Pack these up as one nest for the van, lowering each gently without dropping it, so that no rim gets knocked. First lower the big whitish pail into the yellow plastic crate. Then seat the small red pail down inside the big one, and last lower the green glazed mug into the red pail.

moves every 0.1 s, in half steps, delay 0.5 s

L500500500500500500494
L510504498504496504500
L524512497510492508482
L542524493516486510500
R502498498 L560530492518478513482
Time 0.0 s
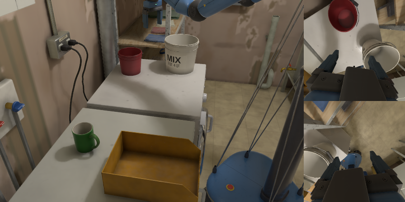C532 R577606689500600500573500568094e629571633 L498604615500600500573500568094e550570559

L574538490516472508500
L584544489510470502477
L584546489504470496500
L574544490500472494486
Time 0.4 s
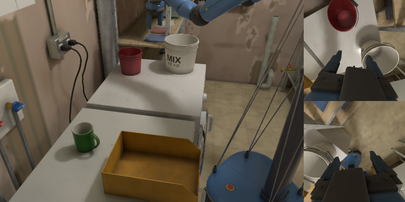C532 R577606689500600500573500568094e629571633 L502606614496600505570499571076e553575557

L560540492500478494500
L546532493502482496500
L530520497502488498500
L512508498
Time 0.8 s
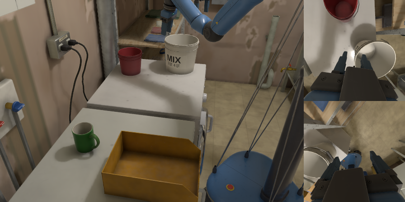C532 R577606688500600500573500568094e629571633 L519615612489598513553495585039e567591548

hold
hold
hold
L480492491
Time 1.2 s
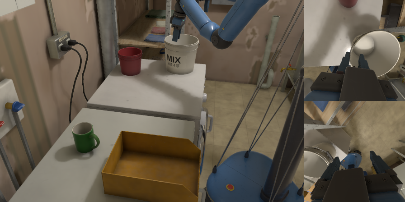C532 R577606689500600500573500568094e629571633 L531623611490599512538492592030e577597542

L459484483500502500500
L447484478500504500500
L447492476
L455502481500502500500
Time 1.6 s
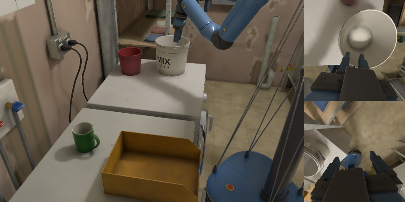C532 R577606688500600500573500568094e629571633 L532624611490599512537492592030e578598542

L466510485500504500500
L482508491
hold
hold
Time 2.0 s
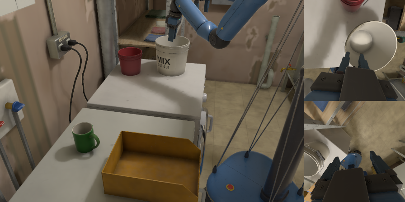C532 R577606689500600500573500568094e629571633 L523621607490599513539492592030e574597542

hold
hold
L500520500
L500540500
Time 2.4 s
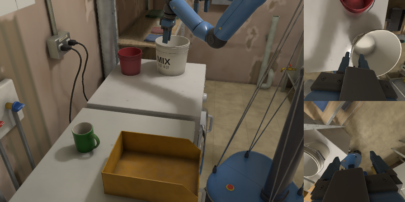C532 R577606688500600500573500568094e629571633 L517623604491599513541492591030e570596541

L500544500
L500540500
L502540498
L502540498
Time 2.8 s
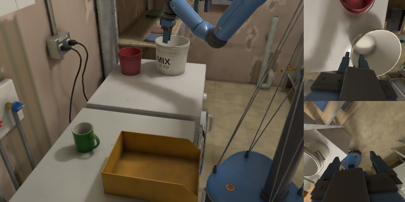C532 R577606689500600500573500568094e629571633 L517623604490599513541492591030e570596541

L500534500
L500526500
L500514500
hold
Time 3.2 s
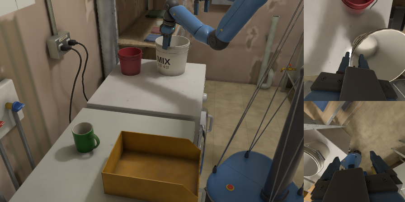C532 R577606689500600500573500568094e629571633 L517633604491599513541492591030e572597539

hold
L500498498500500500470
hold
hold
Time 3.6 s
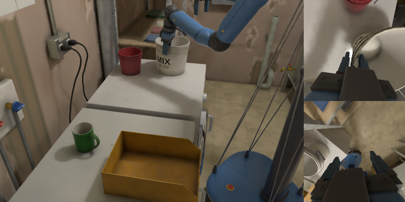C532 R577606689500600500573500568094e629571633 L517640604491599513541492591030e573599537

L502500500
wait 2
L500498500
L500484500
L500468500
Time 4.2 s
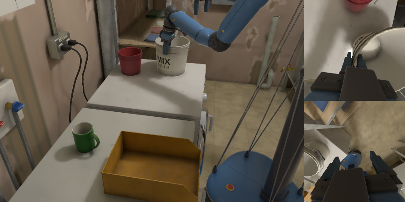C532 R577606689500600500573500568094e629571633 L517640604491599513541492591013e573599537

L500456502
L502456500
L502470500
hold
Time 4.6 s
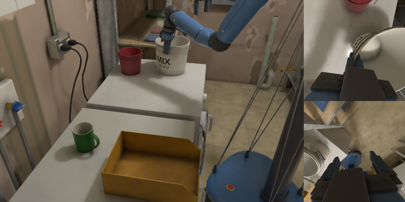C532 R577606689500600500573500568094e629571633 L517640604490599512541493591007e573599537

hold
L500498500
L500496494
L497490470502498500500
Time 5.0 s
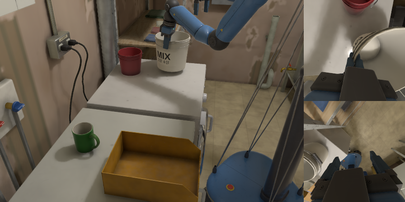C532 R577606689500600500573500568094e629571633 L517631604490599512541493591007e572598539

L494484442502496500500
L491480418506494500500
L491478402508492504500
L491480396510492508500
L493480396512492508500
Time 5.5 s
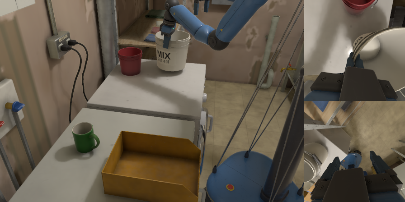C532 R577606689500600500573500568094e629571633 L517631603490599512541493591007e572598539

L493480396512492508500
L493480398510492510500
L493478398508492510500
L491476396506492510500
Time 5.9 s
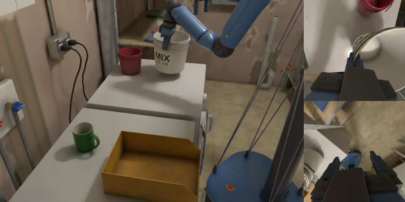C532 R577606689500600500573500568094e629571633 L515627584487598515537490593007e576602529

L491476396506492512500
L491476394506492512500
L491474394504492512500
L491472396502490514500
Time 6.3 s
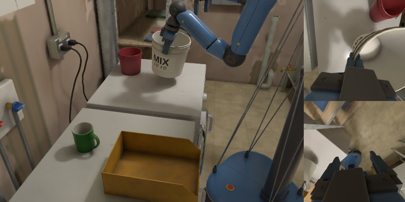C532 R577606689500600500573500568094e629571633 L513623561479595522532485594007e584607515

L493472396500490514500
L493472396500490514500
L491470394498490514500
L491468394496490514500
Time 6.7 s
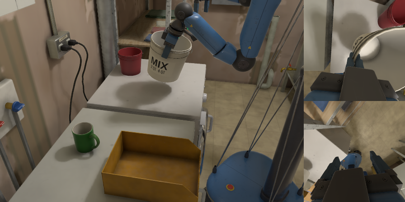C532 R577606688500600500573500568094e629571633 L511617537469592524529484595007e592609507

L491466394496490516500
L493466392494488516500
L493464392492488514500
L491462394490488514500
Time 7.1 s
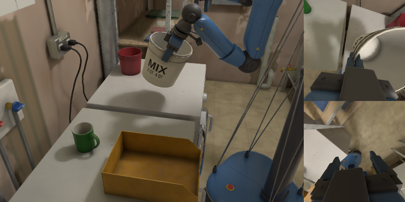C532 R577606689500600500573500568094e629571633 L510611514458588521523488596007e597609505

L491462392488488512500
L489464392488488510500
L487464392490488508500
L487468392490488504500
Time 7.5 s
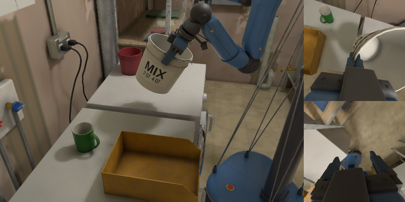C532 R577606688500600500573500568094e629571633 L508604490447584513517495598007e595609503

L485476390490488500500
L483484389492488498500
L479494391496490494500
L477502391498490490500
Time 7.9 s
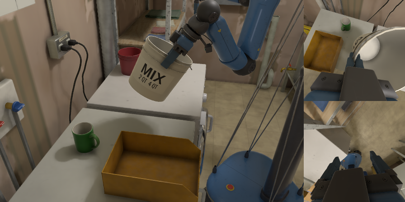C532 R577606689500600500573500568094e629571633 L506596467440580500509506599007e588608497

L477510393500490486500
L477518397504490484500
L475526403509490480500
L475530411513492476500
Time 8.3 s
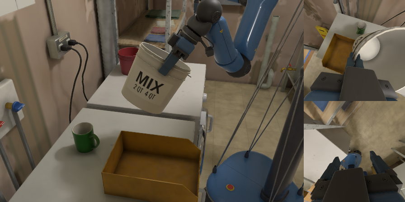C532 R577606688500600500573500568094e629571633 L503592442442581490501513599007e579605486

L474534419517494475500
L474536423521494473500
L476534431521494475500
L480530439517496477500
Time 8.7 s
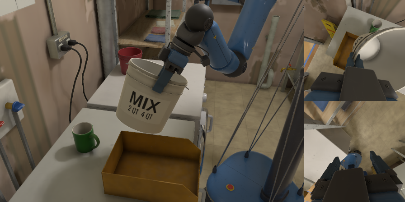C532 R577606688500600500573500568094e629571633 L498596419453587487495512599007e570597472

L485526454515498482500
L489518466512498486500
L495508482
hold
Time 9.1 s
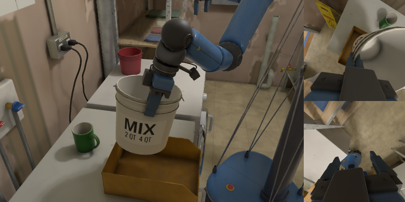C532 R577606688500600500573500568094e629571633 L493604401473596497492501600007e559584458

L502496502502498500500
hold
hold
L502524498
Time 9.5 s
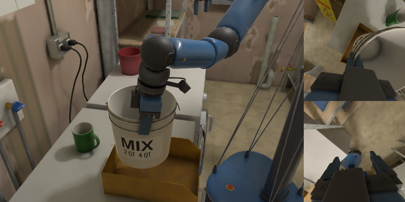C532 R577606688500600500573500568094e629571633 L489610391485599506490493599007e551568448

L504550496502502498500
L504564498
L502568500502500500500
L502568502
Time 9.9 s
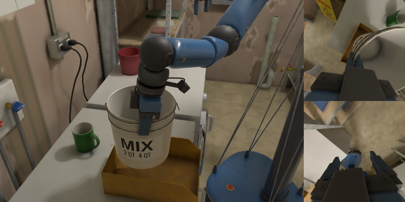C532 R577606689500600500573500568094e629571633 L489610391485599506489493599007e550567447

L502558502
L502544502
L502530502
L500520500
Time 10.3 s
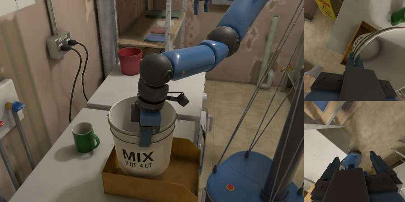C532 R577606688500600500573500568094e629571633 L490622391486599506490493599007e551567447

L500514500
L502512502
L502510502
L502504502
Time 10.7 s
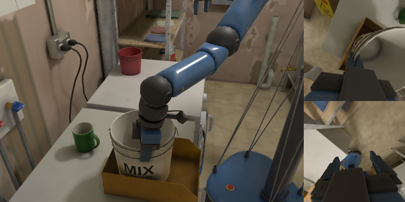C532 R577606688500600500573500568094e629571633 L490635391486599506489493599007e551567447

hold
hold
hold
L502500502498500498516
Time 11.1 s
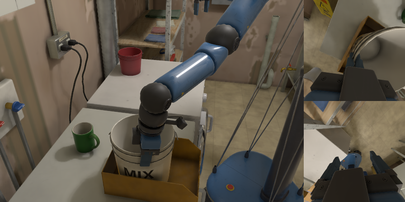C532 R577606688500600500573500568094e629571633 L490639391486599506490493599007e550566446

hold
hold
L502502500
hold
L500500500500500500500
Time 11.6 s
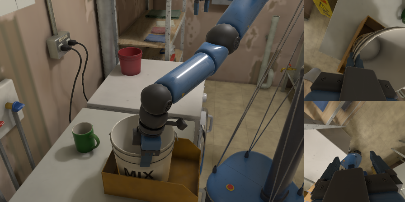C532 R577606688500600500573500568094e629571633 L490639391486599506490492599007e550565446

L500496500
L500480500
L500464500
L500448500
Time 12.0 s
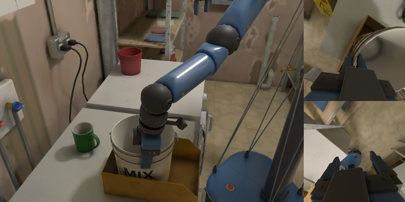C532 R577606688500600500573500568094e629571633 L490639391486599506489493599023e550566447

L502438500
L502438500
L500448500
L500470500
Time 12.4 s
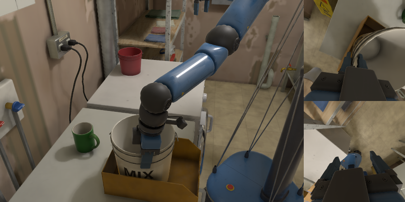C532 R577606688500600500573500568094e629571633 L490638391486599505489493599023e550567447

hold
hold
L495500530500500502500
L492498564500500504500
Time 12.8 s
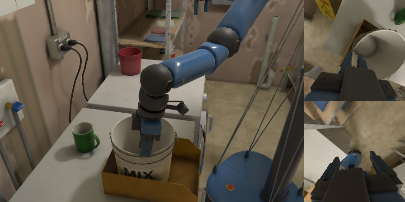C532 R577606688500600500573500568094e629571633 L490625391486599505489493599023e551569448

L489500590500500504500
L487500604500500506500
L487500608500500508500
L487500608500500506500
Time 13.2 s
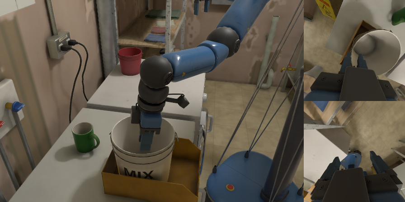C532 R577606688500600500573500568094e629571633 L490621391486599506489493599023e551568448

L487500608502500506500
L487500606502500506503
L487502608500500506500
L487500608500500506500
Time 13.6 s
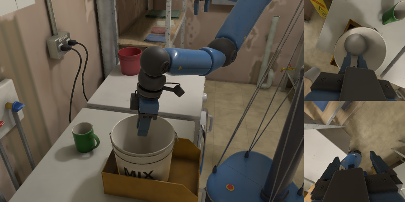C532 R577606688500600500573500568094e629571633 L487621409483598505490493599023e554582460

L487500608502500506500
L487500608502500508500
L487500608500500508500
L487500606500500506500
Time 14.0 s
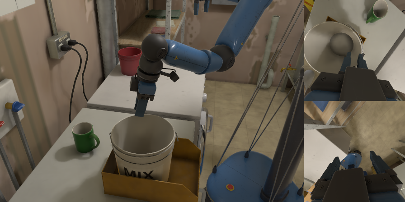C532 R577606688500600500573500568094e629571633 L484621433478597505490493599023e558593474

L487500606502500506500
L487502608500500506500
L485502608500500506500
L485502606500500508500
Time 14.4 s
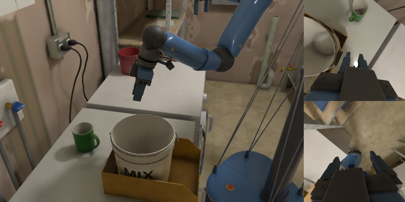C532 R577606689500600500573500568094e629571633 L481621458472596504490493599026e563599486

L487502608500500508500
L489504608502502506500
L487504606502502506500
L487506606500500506500
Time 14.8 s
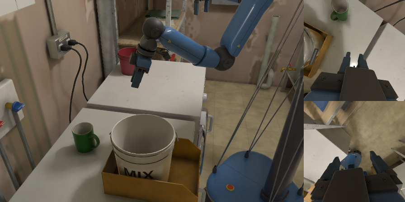C532 R577606688500600500573500568094e629571633 L478621482468595503490493599026e567602496

L487506606500500508500
L487504608500500508500
L487506608500500506500
L487508606500500506500
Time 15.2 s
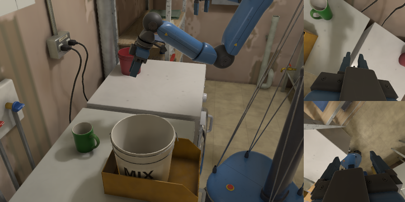C532 R577606689500600500573500568094e629571633 L475622506463593503490493599026e569603505

L487510606502500508500
L487510606502500508500
L487512606500500506500
L487514606500500506500
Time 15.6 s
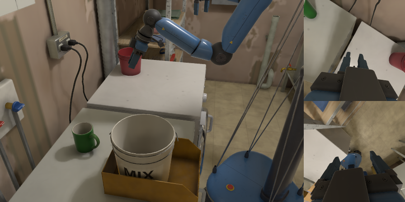C532 R577606688500600500573500568094e629571633 L472624530458591502491493599026e568603512

L487516606500500508500
L487518606500500508500
L489520604500502506500
L489520602502502506500
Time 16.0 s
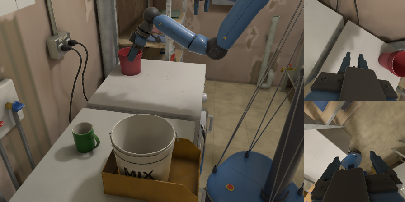C532 R577606689500600500573500568094e629571633 L469626554453588502491493599026e565600521

L489520592502500506500
L490520580500500506500
L492516564500500504500
L492510550502500504500
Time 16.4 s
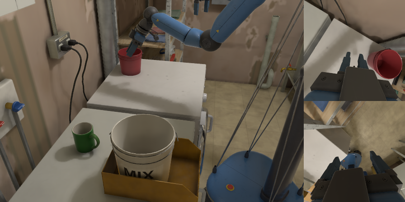C532 R577606688500600500573500568094e629571633 L466630578449586501490493599026e561595533

L495506526
L500500506
L500498498
hold
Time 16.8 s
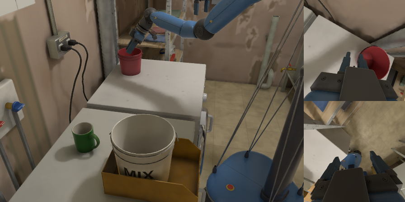C532 R577606689500600500573500568094e629571633 L463635599445584501491493599026e556586545

L500502498
L500520498
L502538500
L502542500
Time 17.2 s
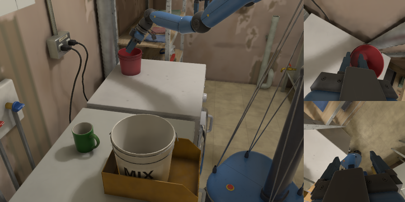C532 R577606689500600500573500568094e629571633 L463637606444583501491492599026e553581550

L500540500
L500538498
L502536498
L500532500
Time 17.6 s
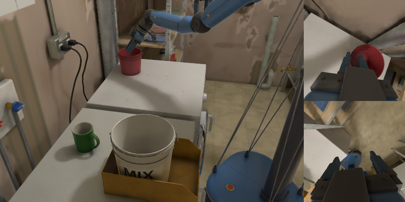C532 R577606688500600500573500568094e629571633 L463638606444583502491492599026e553581550

L500526500
L500512500
hold
hold
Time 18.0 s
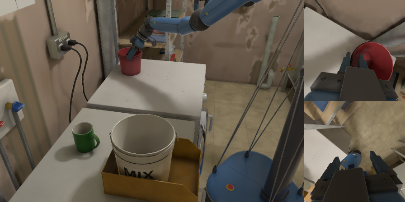C532 R577606689500600500573500568094e629571633 L463648606444583501491492599026e552579552

L502498498500500500474
hold
L500500500
hold
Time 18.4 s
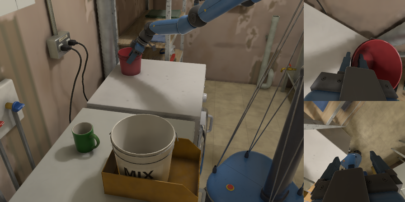C532 R577606689500600500573500568094e629571633 L463653606444583501491492599026e550575554

hold
hold
L500498500500500500500
L500484500
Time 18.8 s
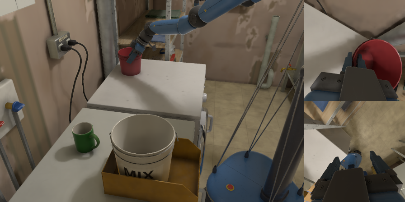C532 R577606688500600500573500568094e629571633 L463653606444583502491492599011e550576553

L500468500
L502458500
L502456500
L502472500
hold
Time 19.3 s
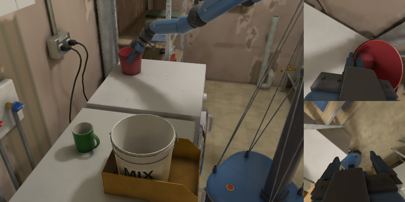C532 R577606689500600500573500568094e629571633 L463653606444583501491493599010e550575554

hold
L498500500
L498498496502502500500
L499498482500510498500
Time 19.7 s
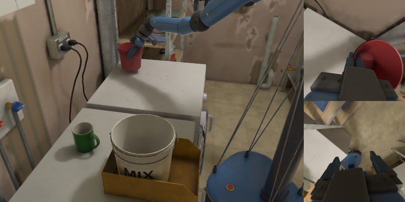C532 R577606688500600500573500568094e629571633 L463644606444583501491493599010e553580551

L497500468500520496500
L493498454500530496500
L494498444498534498500
L494500442500536498500
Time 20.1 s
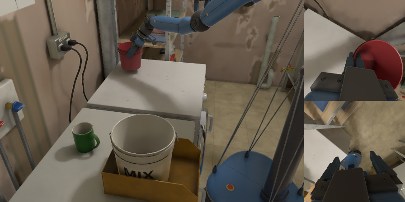C532 R577606689500600500573500568094e629571633 L463644606444583501491493599010e553580551

L492502442500536498500
L492502442500536500500
L494502444500536502500
L494502448502536504500
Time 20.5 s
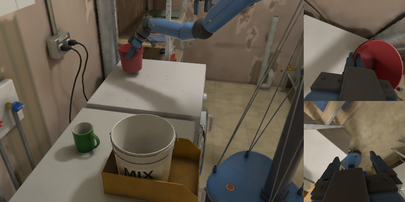C532 R577606689500600500573500568094e629571633 L462644598447584511509493599010e554586543

L494504450502534504500
L495508458502528504500
L497512468502522504500
L499516478502516502500
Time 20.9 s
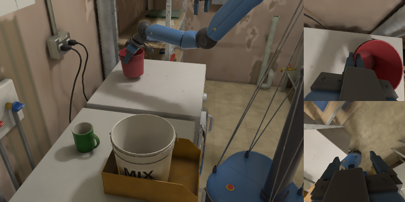C532 R577606689500600500573500568094e629571633 L460645585453585525537494593010e557593532

L498516486500510502500
L500516492500506500500
L502518496
L500516498
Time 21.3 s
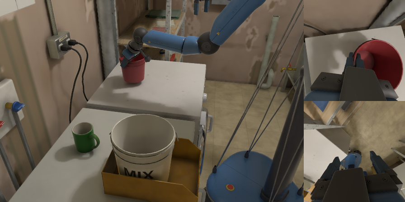C532 R577606688500600500573500568094e629571633 L459647575458583536558494581010e557596523

L500514500
L502508500
L502502500
hold
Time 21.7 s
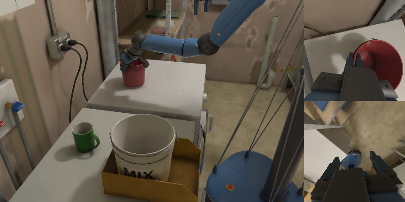C532 R577606689500600500573500568094e629571633 L458651572460583540564494577010e557596521

hold
L500502500500500500516
hold
hold
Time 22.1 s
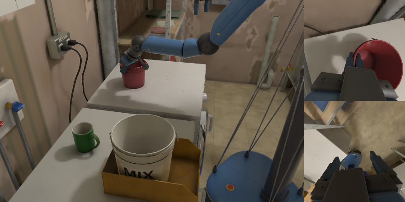C532 R577606688500600500573500568094e629571633 L458653572460582540564494577010e557596521

hold
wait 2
L502490498
L502474498
L500456500
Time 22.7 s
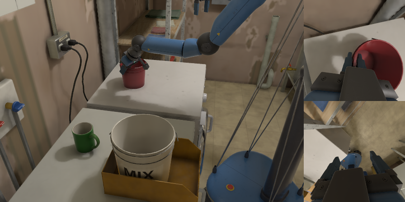C532 R577606688500600500573500568094e629571633 L458653572460583539564495577024e556596521

L500442500
L500438500
L500444500
L500460500
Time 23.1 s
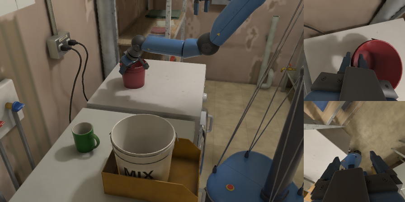C532 R577606689500600500573500568094e629571633 L458652572460582540564494577026e557596521

L500482500
hold
hold
L514498512492502496500
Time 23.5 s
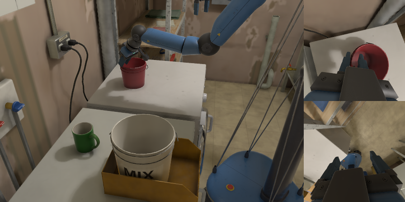C532 R577606688500600500573500568094e629571633 L458640572460582540564495577026e557596521

L527498525484502490500
L535496535481500483500
L543496541477500481500
L545498543473502481500
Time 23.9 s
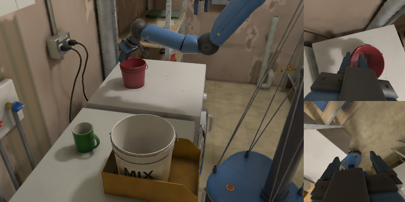C532 R577606688500600500573500568094e629571633 L458636572460582540564494577026e557596521

L545498541473502479500
L545498541475500479500
L543500539475500481500
L537504533478502483500
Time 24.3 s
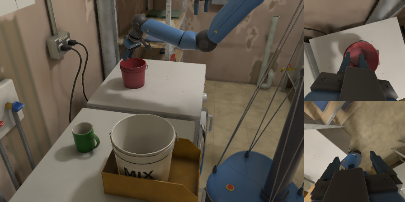C532 R577606688500600500573500568094e629571633 L464636578468590529564498577026e555594525

L533506529480502485500
L525510523484502488500
L519510517488500490500
L512506508494500494500
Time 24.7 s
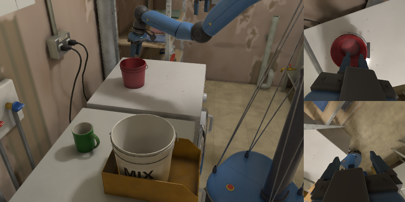C532 R577606689500600500573500568094e629571633 L474635587483598510565504576026e552588536

hold
hold
hold
hold
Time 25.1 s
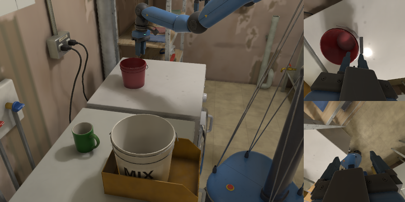C532 R577606689500600500573500568094e629571633 L481637593493600496566507575026e548580546

L500516500
L498532500
L500536498
L500534498
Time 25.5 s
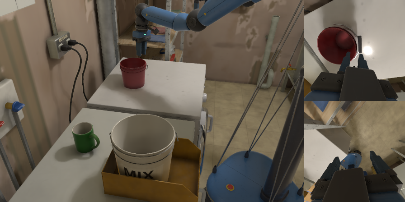C532 R577606688500600500573500568094e629571633 L482638594495600495566507574026e548578547

L500528500
L500520500
L502510500
hold
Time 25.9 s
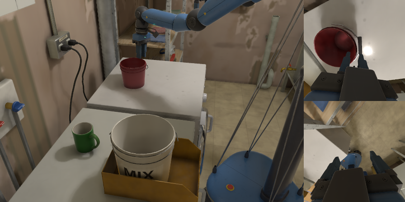C532 R577606689500600500573500568094e629571633 L482643594495600495566507574026e547578548

hold
L500498500500500500474
hold
hold
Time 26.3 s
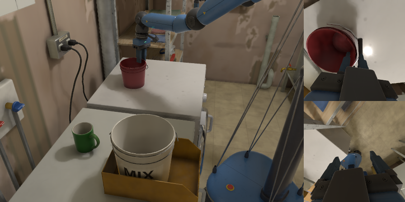C532 R577606688500600500573500568094e629571633 L482649594495600495566507574026e547577548

L500500498
hold
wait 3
L500496500
L500482500
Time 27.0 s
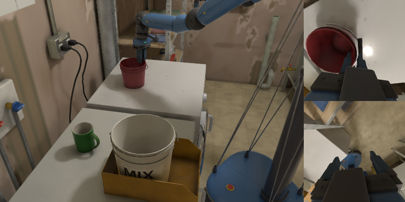C532 R577606689500600500573500568094e629571633 L482648594495600495566507574013e547577548

L500468500
L500460500
L502458500
L502472498
hold
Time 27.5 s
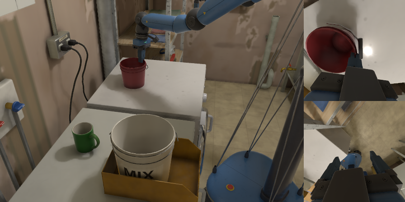C532 R577606689500600500573500568094e629571633 L482648594495600495566507574002e547577548

hold
hold
L503484474498504502500
L508470444496510504500
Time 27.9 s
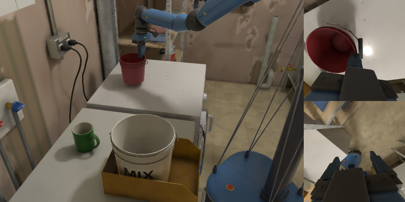C532 R577606689500600500573500568094e629571633 L482640594495600495566507574002e547578547

L510464420496514504500
L513458408496516506500
L515456402498516512500
L517460402500516516500
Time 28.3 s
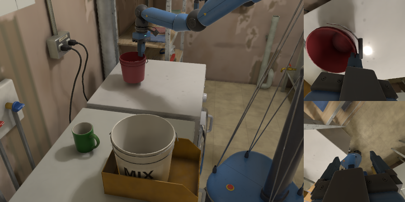C532 R577606689500600500573500568094e629571633 L482640594495600495566507574002e548578547

L519462403497516518500
L517462400495514520500
L517462400493514522500
L515464400491516520500
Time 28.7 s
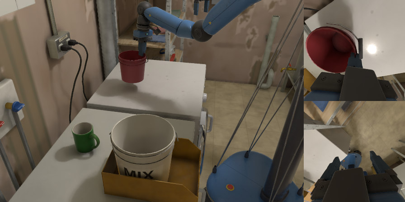C532 R577606689500600500573500568094e629571633 L484632578491599493573511567002e554589537

L515464398489516518500
L513464396488514516500
L513464398488514514500
L511466396486514512500
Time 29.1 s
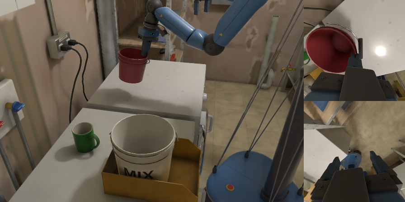C532 R577606688500600500573500568094e629571633 L488623556476597494578522558002e565600525

L511470394484514510500
L511472394482514507500
L511474394482514505500
L511476394482512503500
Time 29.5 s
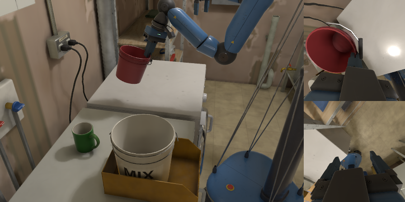C532 R577606688500600500573500568094e629571633 L491615534463592491580537547002e575605515

L511476394482512499500
L511478394482512497500
L509482394484512498500
L509484392484514498500
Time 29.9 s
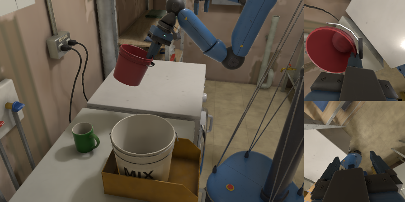C532 R577606688500600500573500568094e629571633 L494608510455588486582547532002e581607508

L511482392484514498500
L511482394486512496500
L511482394486512496500
L511482394486512496500
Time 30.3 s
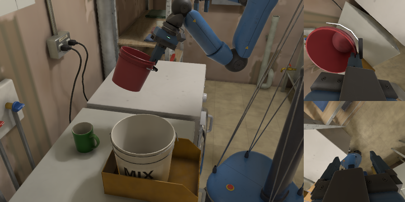C532 R577606688500600500573500568094e629571633 L497604487453586480585550518002e582607503

L513482394488514496500
L513484394488514496500
L511486396490512494500
L511488398492512494500
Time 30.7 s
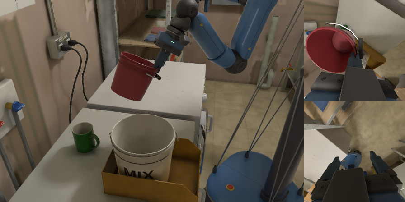C532 R577606688500600500573500568094e629571633 L499600463454585476588548503002e579606497

L511492406494512492500
L508496420496510492500
L506498444500508490500
L503500466504506490500
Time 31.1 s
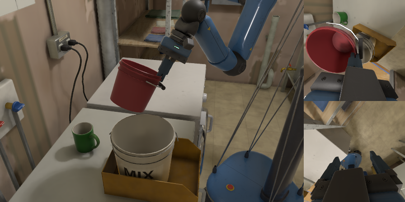C532 R577606688500600500573500568094e629571633 L502597439454585473589544489002e575604487

L500500484
hold
hold
hold
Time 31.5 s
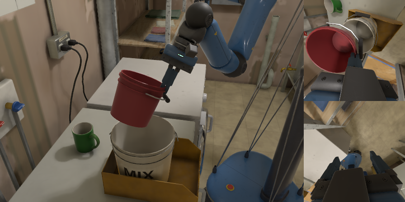C532 R577606688500600500573500568094e629571633 L504595418458587474590538479002e570598475

hold
hold
L500520500502500496500
L500542500506500492500
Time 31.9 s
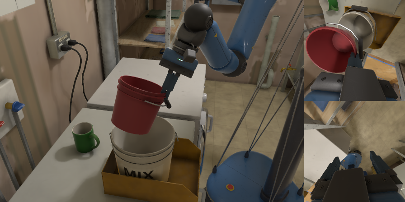C532 R577606688500600500573500568094e629571633 L504596413461589477591534477002e568596470

L496550498510500488500
L494550496515500482500
L494548494517500479500
L492548494515500480500
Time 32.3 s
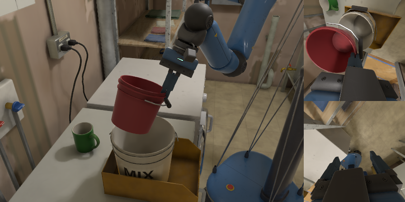C532 R577606688500600500573500568094e629571633 L504596413462589477591533477002e568596470

L492548494515500480500
L494548496517500480500
L496552496512500484500
L498560498508500488500
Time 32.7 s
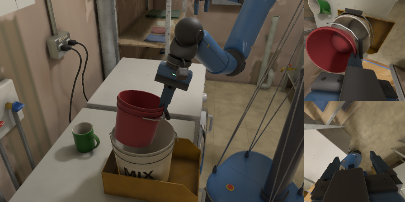C532 R577606689500600500573500568094e629571633 L503608413473595485595524480002e567595470

L500564500
L500564500
L502562500
L502556500
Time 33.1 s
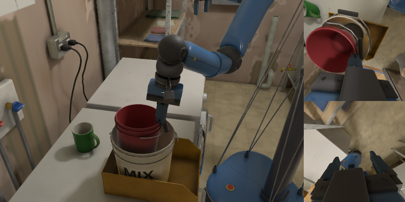C532 R577606688500600500573500568094e629571633 L501619411489599497598511482002e562590466

L500542498
L500530500
L500520500
L502516500
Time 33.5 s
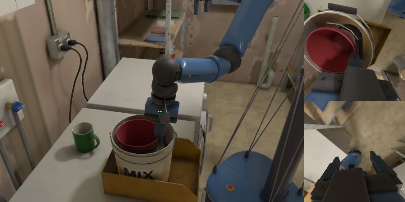C532 R577606688500600500573500568094e629571633 L501634411493600500598507482002e561590466

L502514500
L502512500
L500506500502500500500
hold
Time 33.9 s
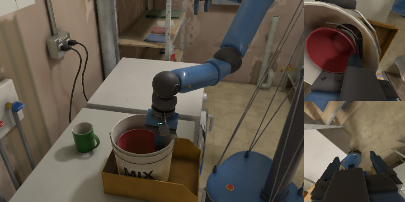C532 R577606688500600500573500568094e629571633 L501644411492600500598507482002e562591467

hold
L500500502500500500514
hold
hold
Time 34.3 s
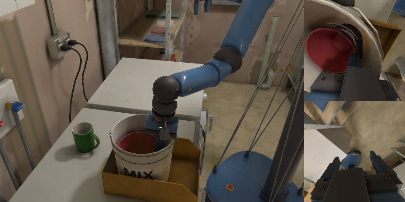C532 R577606688500600500573500568094e629571633 L501647411492600500598508482002e563592467

hold
hold
hold
L500498498
L500484498
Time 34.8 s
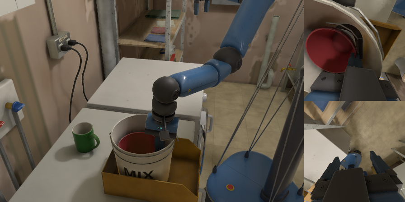C532 R577606688500600500573500568094e629571633 L501647411492600501598508482002e562591467

L502466500
L502448500
L500436500
L500430500
L500432500
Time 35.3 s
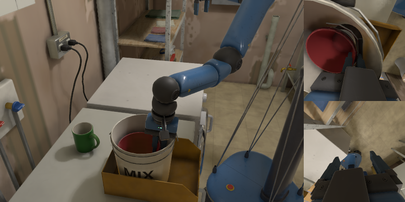C532 R577606688500600500573500568094e629571633 L501647411492600501598508482016e562591467

L500440500
L500452500
L500472500
hold
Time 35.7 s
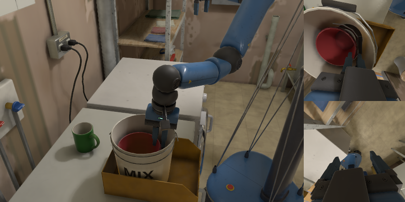C532 R577606688500600500573500568094e629571633 L501636411492600501598508482016e562591466

hold
hold
L500500498502472500508
L500500498504442500500
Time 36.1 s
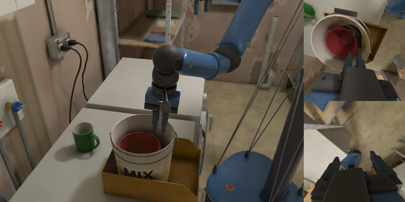C532 R577606688500600500573500568094e629571633 L501623411492600501598508482016e560589464

L500498500506420498500
L500500500508402498500
L500500500508396500500
L502500500508394500500
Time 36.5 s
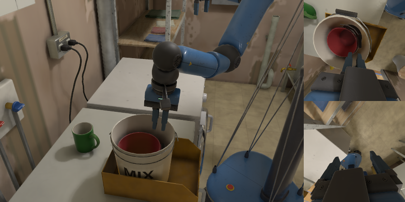C532 R577606688500600500573500568094e629571633 L501622411492600501599508485016e560588464

L502500500508394498500
L500500500508394498500
L500498500508394500500
L500498500508394500500
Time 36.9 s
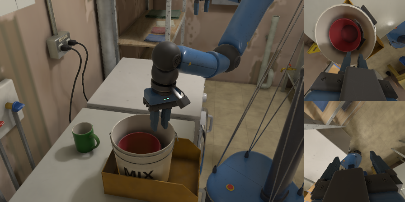C532 R577606688500600500573500568094e629571633 L501622411493600501587506550024e559588464

L500500500508394498500
L500500500508394498500
L502500500508394500500
L502500500508394500500
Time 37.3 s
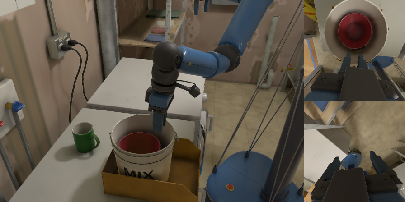C532 R577606688500600500573500568094e629571633 L501622411493600501523501597024e559588464

L500498500508396500500
L500498500508394500500
L500500500508394498500
L500500500508396498500
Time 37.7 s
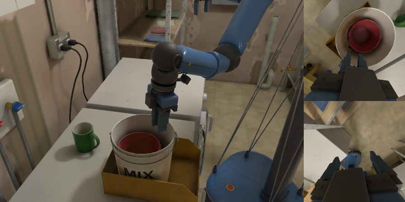C532 R577606688500600500573500568094e629571633 L501622411493600501445496583024e559588464

L500498500506410500500
L496498502506424502500
L468492515506442504500
L435482528504460508500
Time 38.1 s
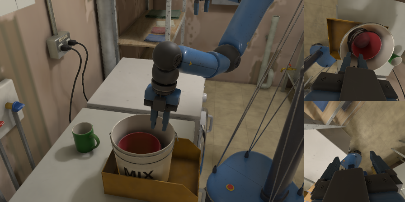C532 R577606688500600500573500568094e629571633 L501622411492600500402492516024e560588464

L419478534504466510500
L419478536506466510500
L419480536506466512500
L421478534506466512500
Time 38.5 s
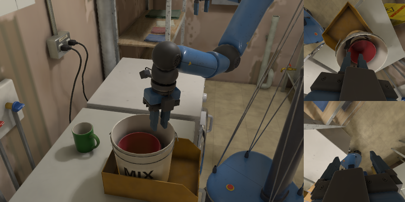C532 R577606688500600500573500568094e629571633 L500621412492600501412493453024e559588464

L423478534508468510500
L421478534508468510500
L421478534508466512500
L421478534508466512500
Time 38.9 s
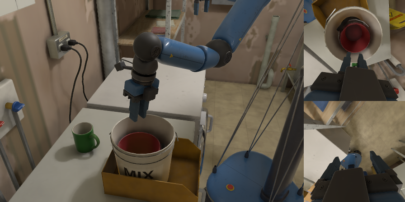C532 R577606689500600500573500568094e629571633 L482617419484599501429489430024e552584465

L421480534510468512500
L421480534512468510500
L423482532512468510500
L427486532510470512500
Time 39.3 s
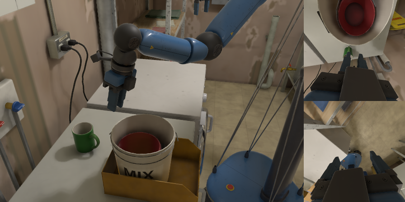C532 R577606688500600500573500568094e629571633 L464612427476597501450489414024e544578467

L435492528510472510500
L443498524510476508500
L453504519508482508500
L468508513506486506500
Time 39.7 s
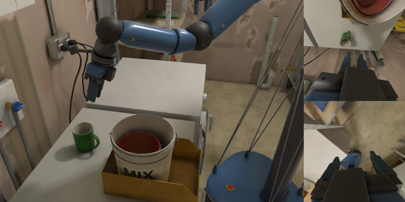C532 R577606689500600500573500568094e629571633 L446608434468595502474493404024e535570469

L484504508504492504500
hold
hold
L502500498500500500500
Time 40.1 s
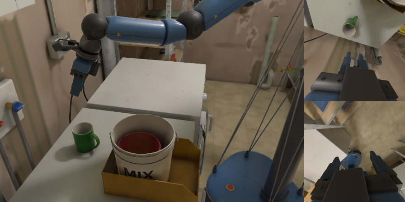C532 R577606688500600500573500568094e629571633 L432607441461592502495500400024e528561472

hold
R500502500 L500502500
R500510500e500512500 L500512500e498510500
R500524500e500526500 L500524500e498526500
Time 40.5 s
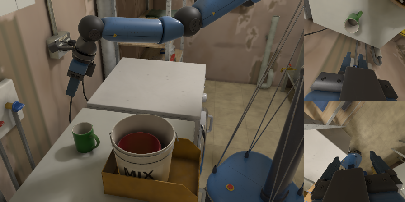C532 R577606688500600500573500568094e629571633 L429608442459591502500502400024e526558472

R500536500e500538500 L500536500e500538500
R500546500e500542500 L500544500e500540500
R500552500e502544498 L500550500e500540500
R500546500e502542498 L500546500e500540500
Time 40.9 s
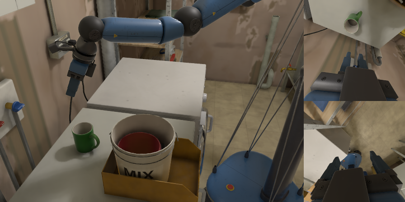C532 R577606688500600500573500568094e629571633 L429609442459591502500502400024e526558472

R502538500e500540500 L500540500e500540500
R502536500e500540500 L502536500e500540500
R502538500e500540500 L502538500e500540500
R500540498e500540500 L500538500e500538500
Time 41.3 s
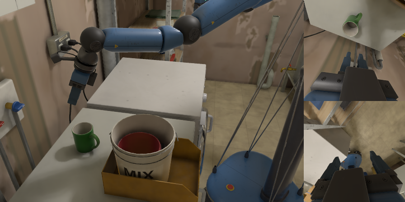C532 R577616688500600500573500568094e629579632 L429618442459591502500502400024e526566472

R500538500e500540500 L500538500e500538500
R500536500e500538500 L500536500e500540500
R500538500e500540500 L500538500e500540500
R500540500e500540500 L502538500e500540500
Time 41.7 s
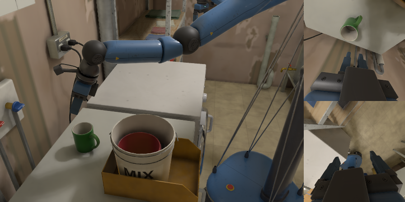C532 R577625689500600500573500568094e630588632 L429627442459591502500502400024e526575472

R500536500e500538500 L502536500e500538500
R502534500e500538500 L500534500e500536500
R502526500e498536502 L500528500e498536500
R500516500e498526502 L500516500e500528500
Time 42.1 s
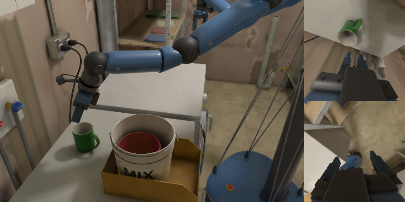C532 R577634689500600500573500568094e630597632 L429636442459591502500502400024e526584472

hold
hold
hold
hold
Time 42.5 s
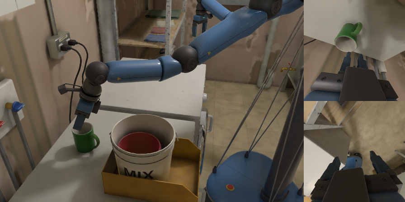C532 R577642688500600500573500568094e630605632 L429644442459591502500502400024e526592472

hold
L502520498
L502538498
L502544500
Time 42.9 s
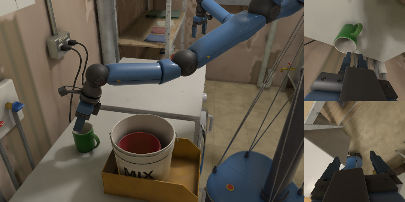C532 R577643689500600500573500568094e629609633 L429645442459591502500502400024e526596472

L500538500500498500500
L502530500
L502522500
L500514500
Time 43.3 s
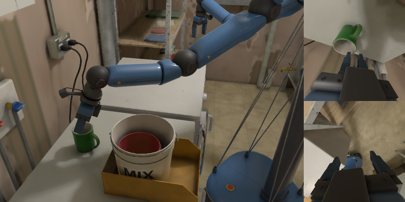C532 R577644689500600500573500568094e629609633 L429648442459591502500502400024e526596472

hold
hold
L502498500500500500476
hold
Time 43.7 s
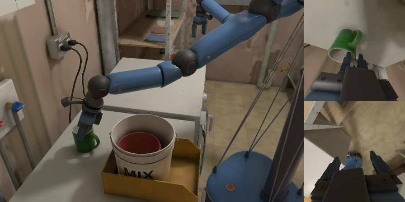C532 R577643689500600500573500568094e629608633 L429656442459591501501502400024e526596472

hold
hold
hold
hold
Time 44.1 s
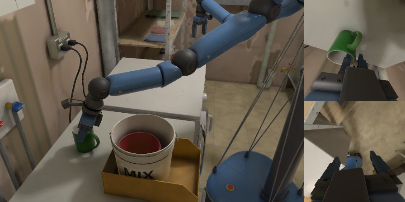C532 R577643689500600500573500568094e629609633 L429657442459591501501502400024e526595472

L500498500
L500484500
L500468500
L500456500
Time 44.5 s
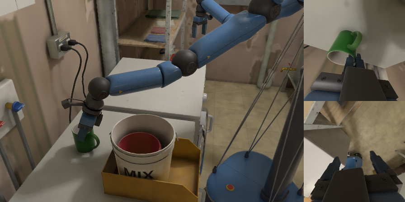C532 R577644689500600500573500568094e629609633 L429657442459591501501502400009e526596472

L502454500
L502470500
hold
hold
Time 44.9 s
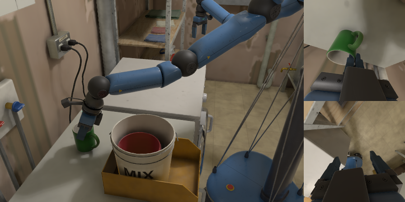C532 R577644688500600500573500568094e629609633 L429655442460591501501502400008e526596472

hold
L514472490500498502500
L529442481498496504500
L541422475496494504500
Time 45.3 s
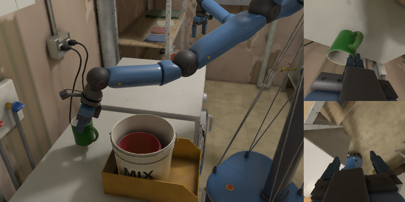C532 R577644689500600500573500568094e629609633 L429648442459591501501502400008e526597473

L549412471496492504500
L551408470496490506500
L549408469496492506500
L551410468496492506500
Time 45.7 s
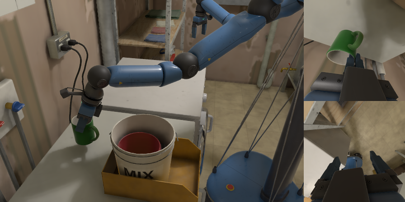C532 R577644689500600500573500568094e629609633 L431645440459591500502501400008e527598473

L553410464496490508500
L557414464496490508500
L561416462496492506500
L567422460496492508500
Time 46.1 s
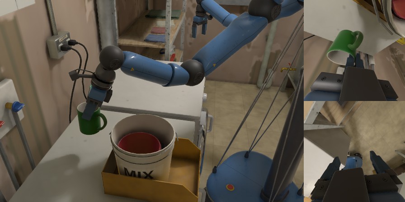C532 R577643689500600500573500568094e629609633 L441626434455589494508498400008e532605471

L573430458494492512500
L579454452494492514500
L584478451494490514500
L577502452494492510500
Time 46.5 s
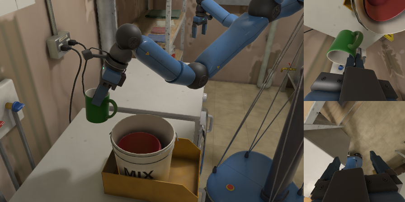C532 R577644688500600500573500568094e629609633 L453607426451587488515494401008e535606466

L565520460496494506500
L547528469500494500500
L533526479504496496500
R500500500 L516514488504498496500
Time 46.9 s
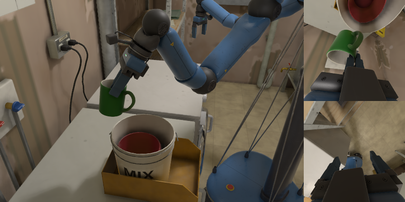C532 R577644689500600500573500568094e629609633 L469595417445581481521491403008e541608460

L506504496
hold
hold
hold
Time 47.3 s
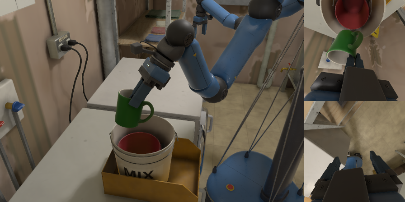C532 R577643688500600500573500568094e629609633 L482600408444579476526490404008e551615457

hold
L502496500
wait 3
L502516500498498496500
L502536498496498490500
L498550498504498484500
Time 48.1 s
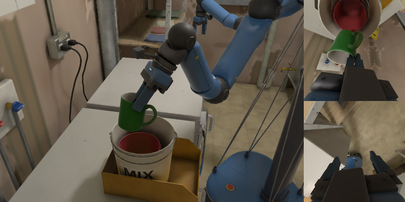C532 R577643688500600500573500568094e629609633 L484601407445580477527491404008e552616457

L494556498513500480500
L494562496515500480500
L496562496512500484500
L498558498508500490500
L502556500
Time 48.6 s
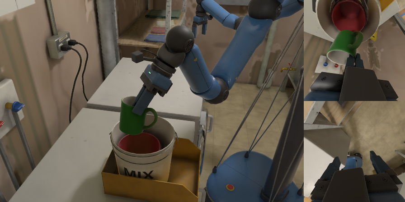C532 R577643688500600500573500568094e629609633 L484606407449582475527488404008e552617458

L504556502
L502556500
L502556500
L502556500
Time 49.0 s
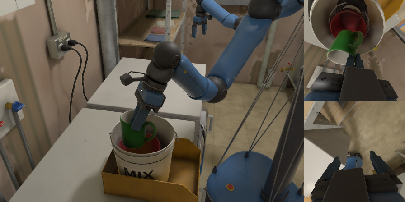C532 R577643688500600500573500568094e629609633 L482620406461591484526494404008e551616458

L502554500
L502550500
L502540502
L502528502
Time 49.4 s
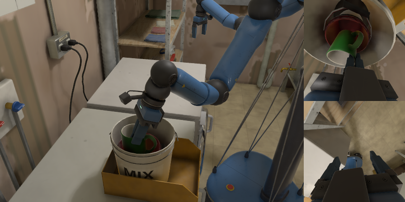C532 R577644688500600500573500568094e629609633 L482633406463592485526494404008e554621461

L502520500
L502514500
L500512500
L500512500
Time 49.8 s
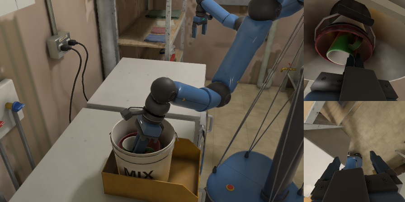C532 R577643688500600500573500568094e629609633 L482646406463592485526495404008e558625465

hold
hold
L502500500500500500510
hold
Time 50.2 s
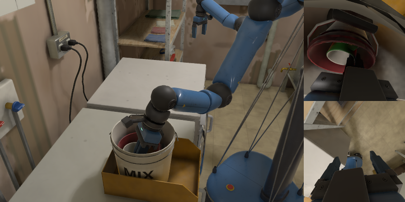C532 R577643688500600500573500568094e629609633 L482652406463592485526495404008e559627466

hold
hold
hold
hold
L500496502
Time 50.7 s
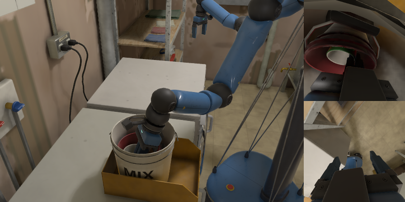C532 R577644688500600500573500568094e629609633 L482654406462591485526495404008e559627466

L500476502
L500450500
L502422500
L502404500
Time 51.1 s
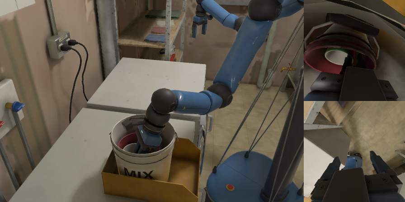C532 R577643688500600500573500568094e629609633 L482654406463592485526495404018e560627466

L500396498
L500394498500500500540
L500396500496500504540
L500400500492500508540
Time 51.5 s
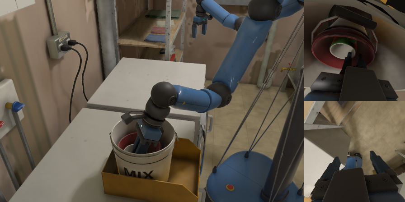C532 R577644688500600500573500568094e629609633 L482646406463592485526495404018e558626465

L500414502490500512540
L500432502490500514540
L500462500494500508540
L500488498498500502540
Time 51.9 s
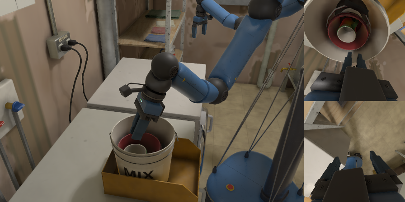C532 R577643688500600500573500568094e629609633 L482623406462591484526494404018e553618460

L498500498500500500530
hold
hold
L502500500
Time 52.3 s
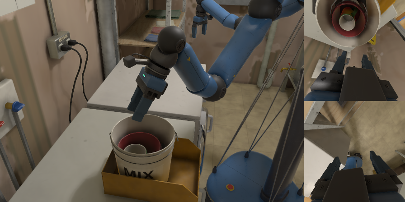C532 R577644688500600500573500568094e629609633 L482606406454586477527489404057e549614457

hold
hold
L500500500
hold
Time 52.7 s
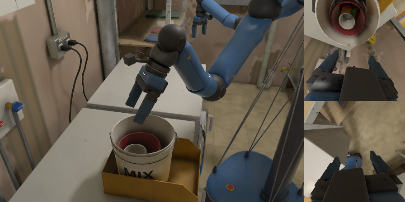C532 R577643688500600500573500568094e629609633 L482605406454586477527489404094e549613457

hold
L500500500
hold
hold
hold
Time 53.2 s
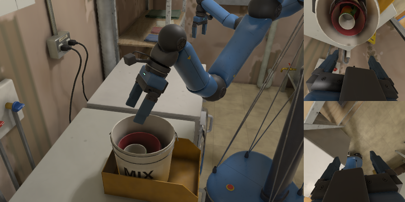C532 R577643688500600500573500568094e629609633 L482605406454586477527489404094e549613457

hold
hold
hold
hold
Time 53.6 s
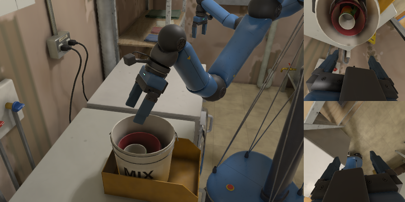C532 R577644688500600500573500568094e629609633 L482605406454586477527489404094e549613457

hold
hold
hold
hold
L500500500
done
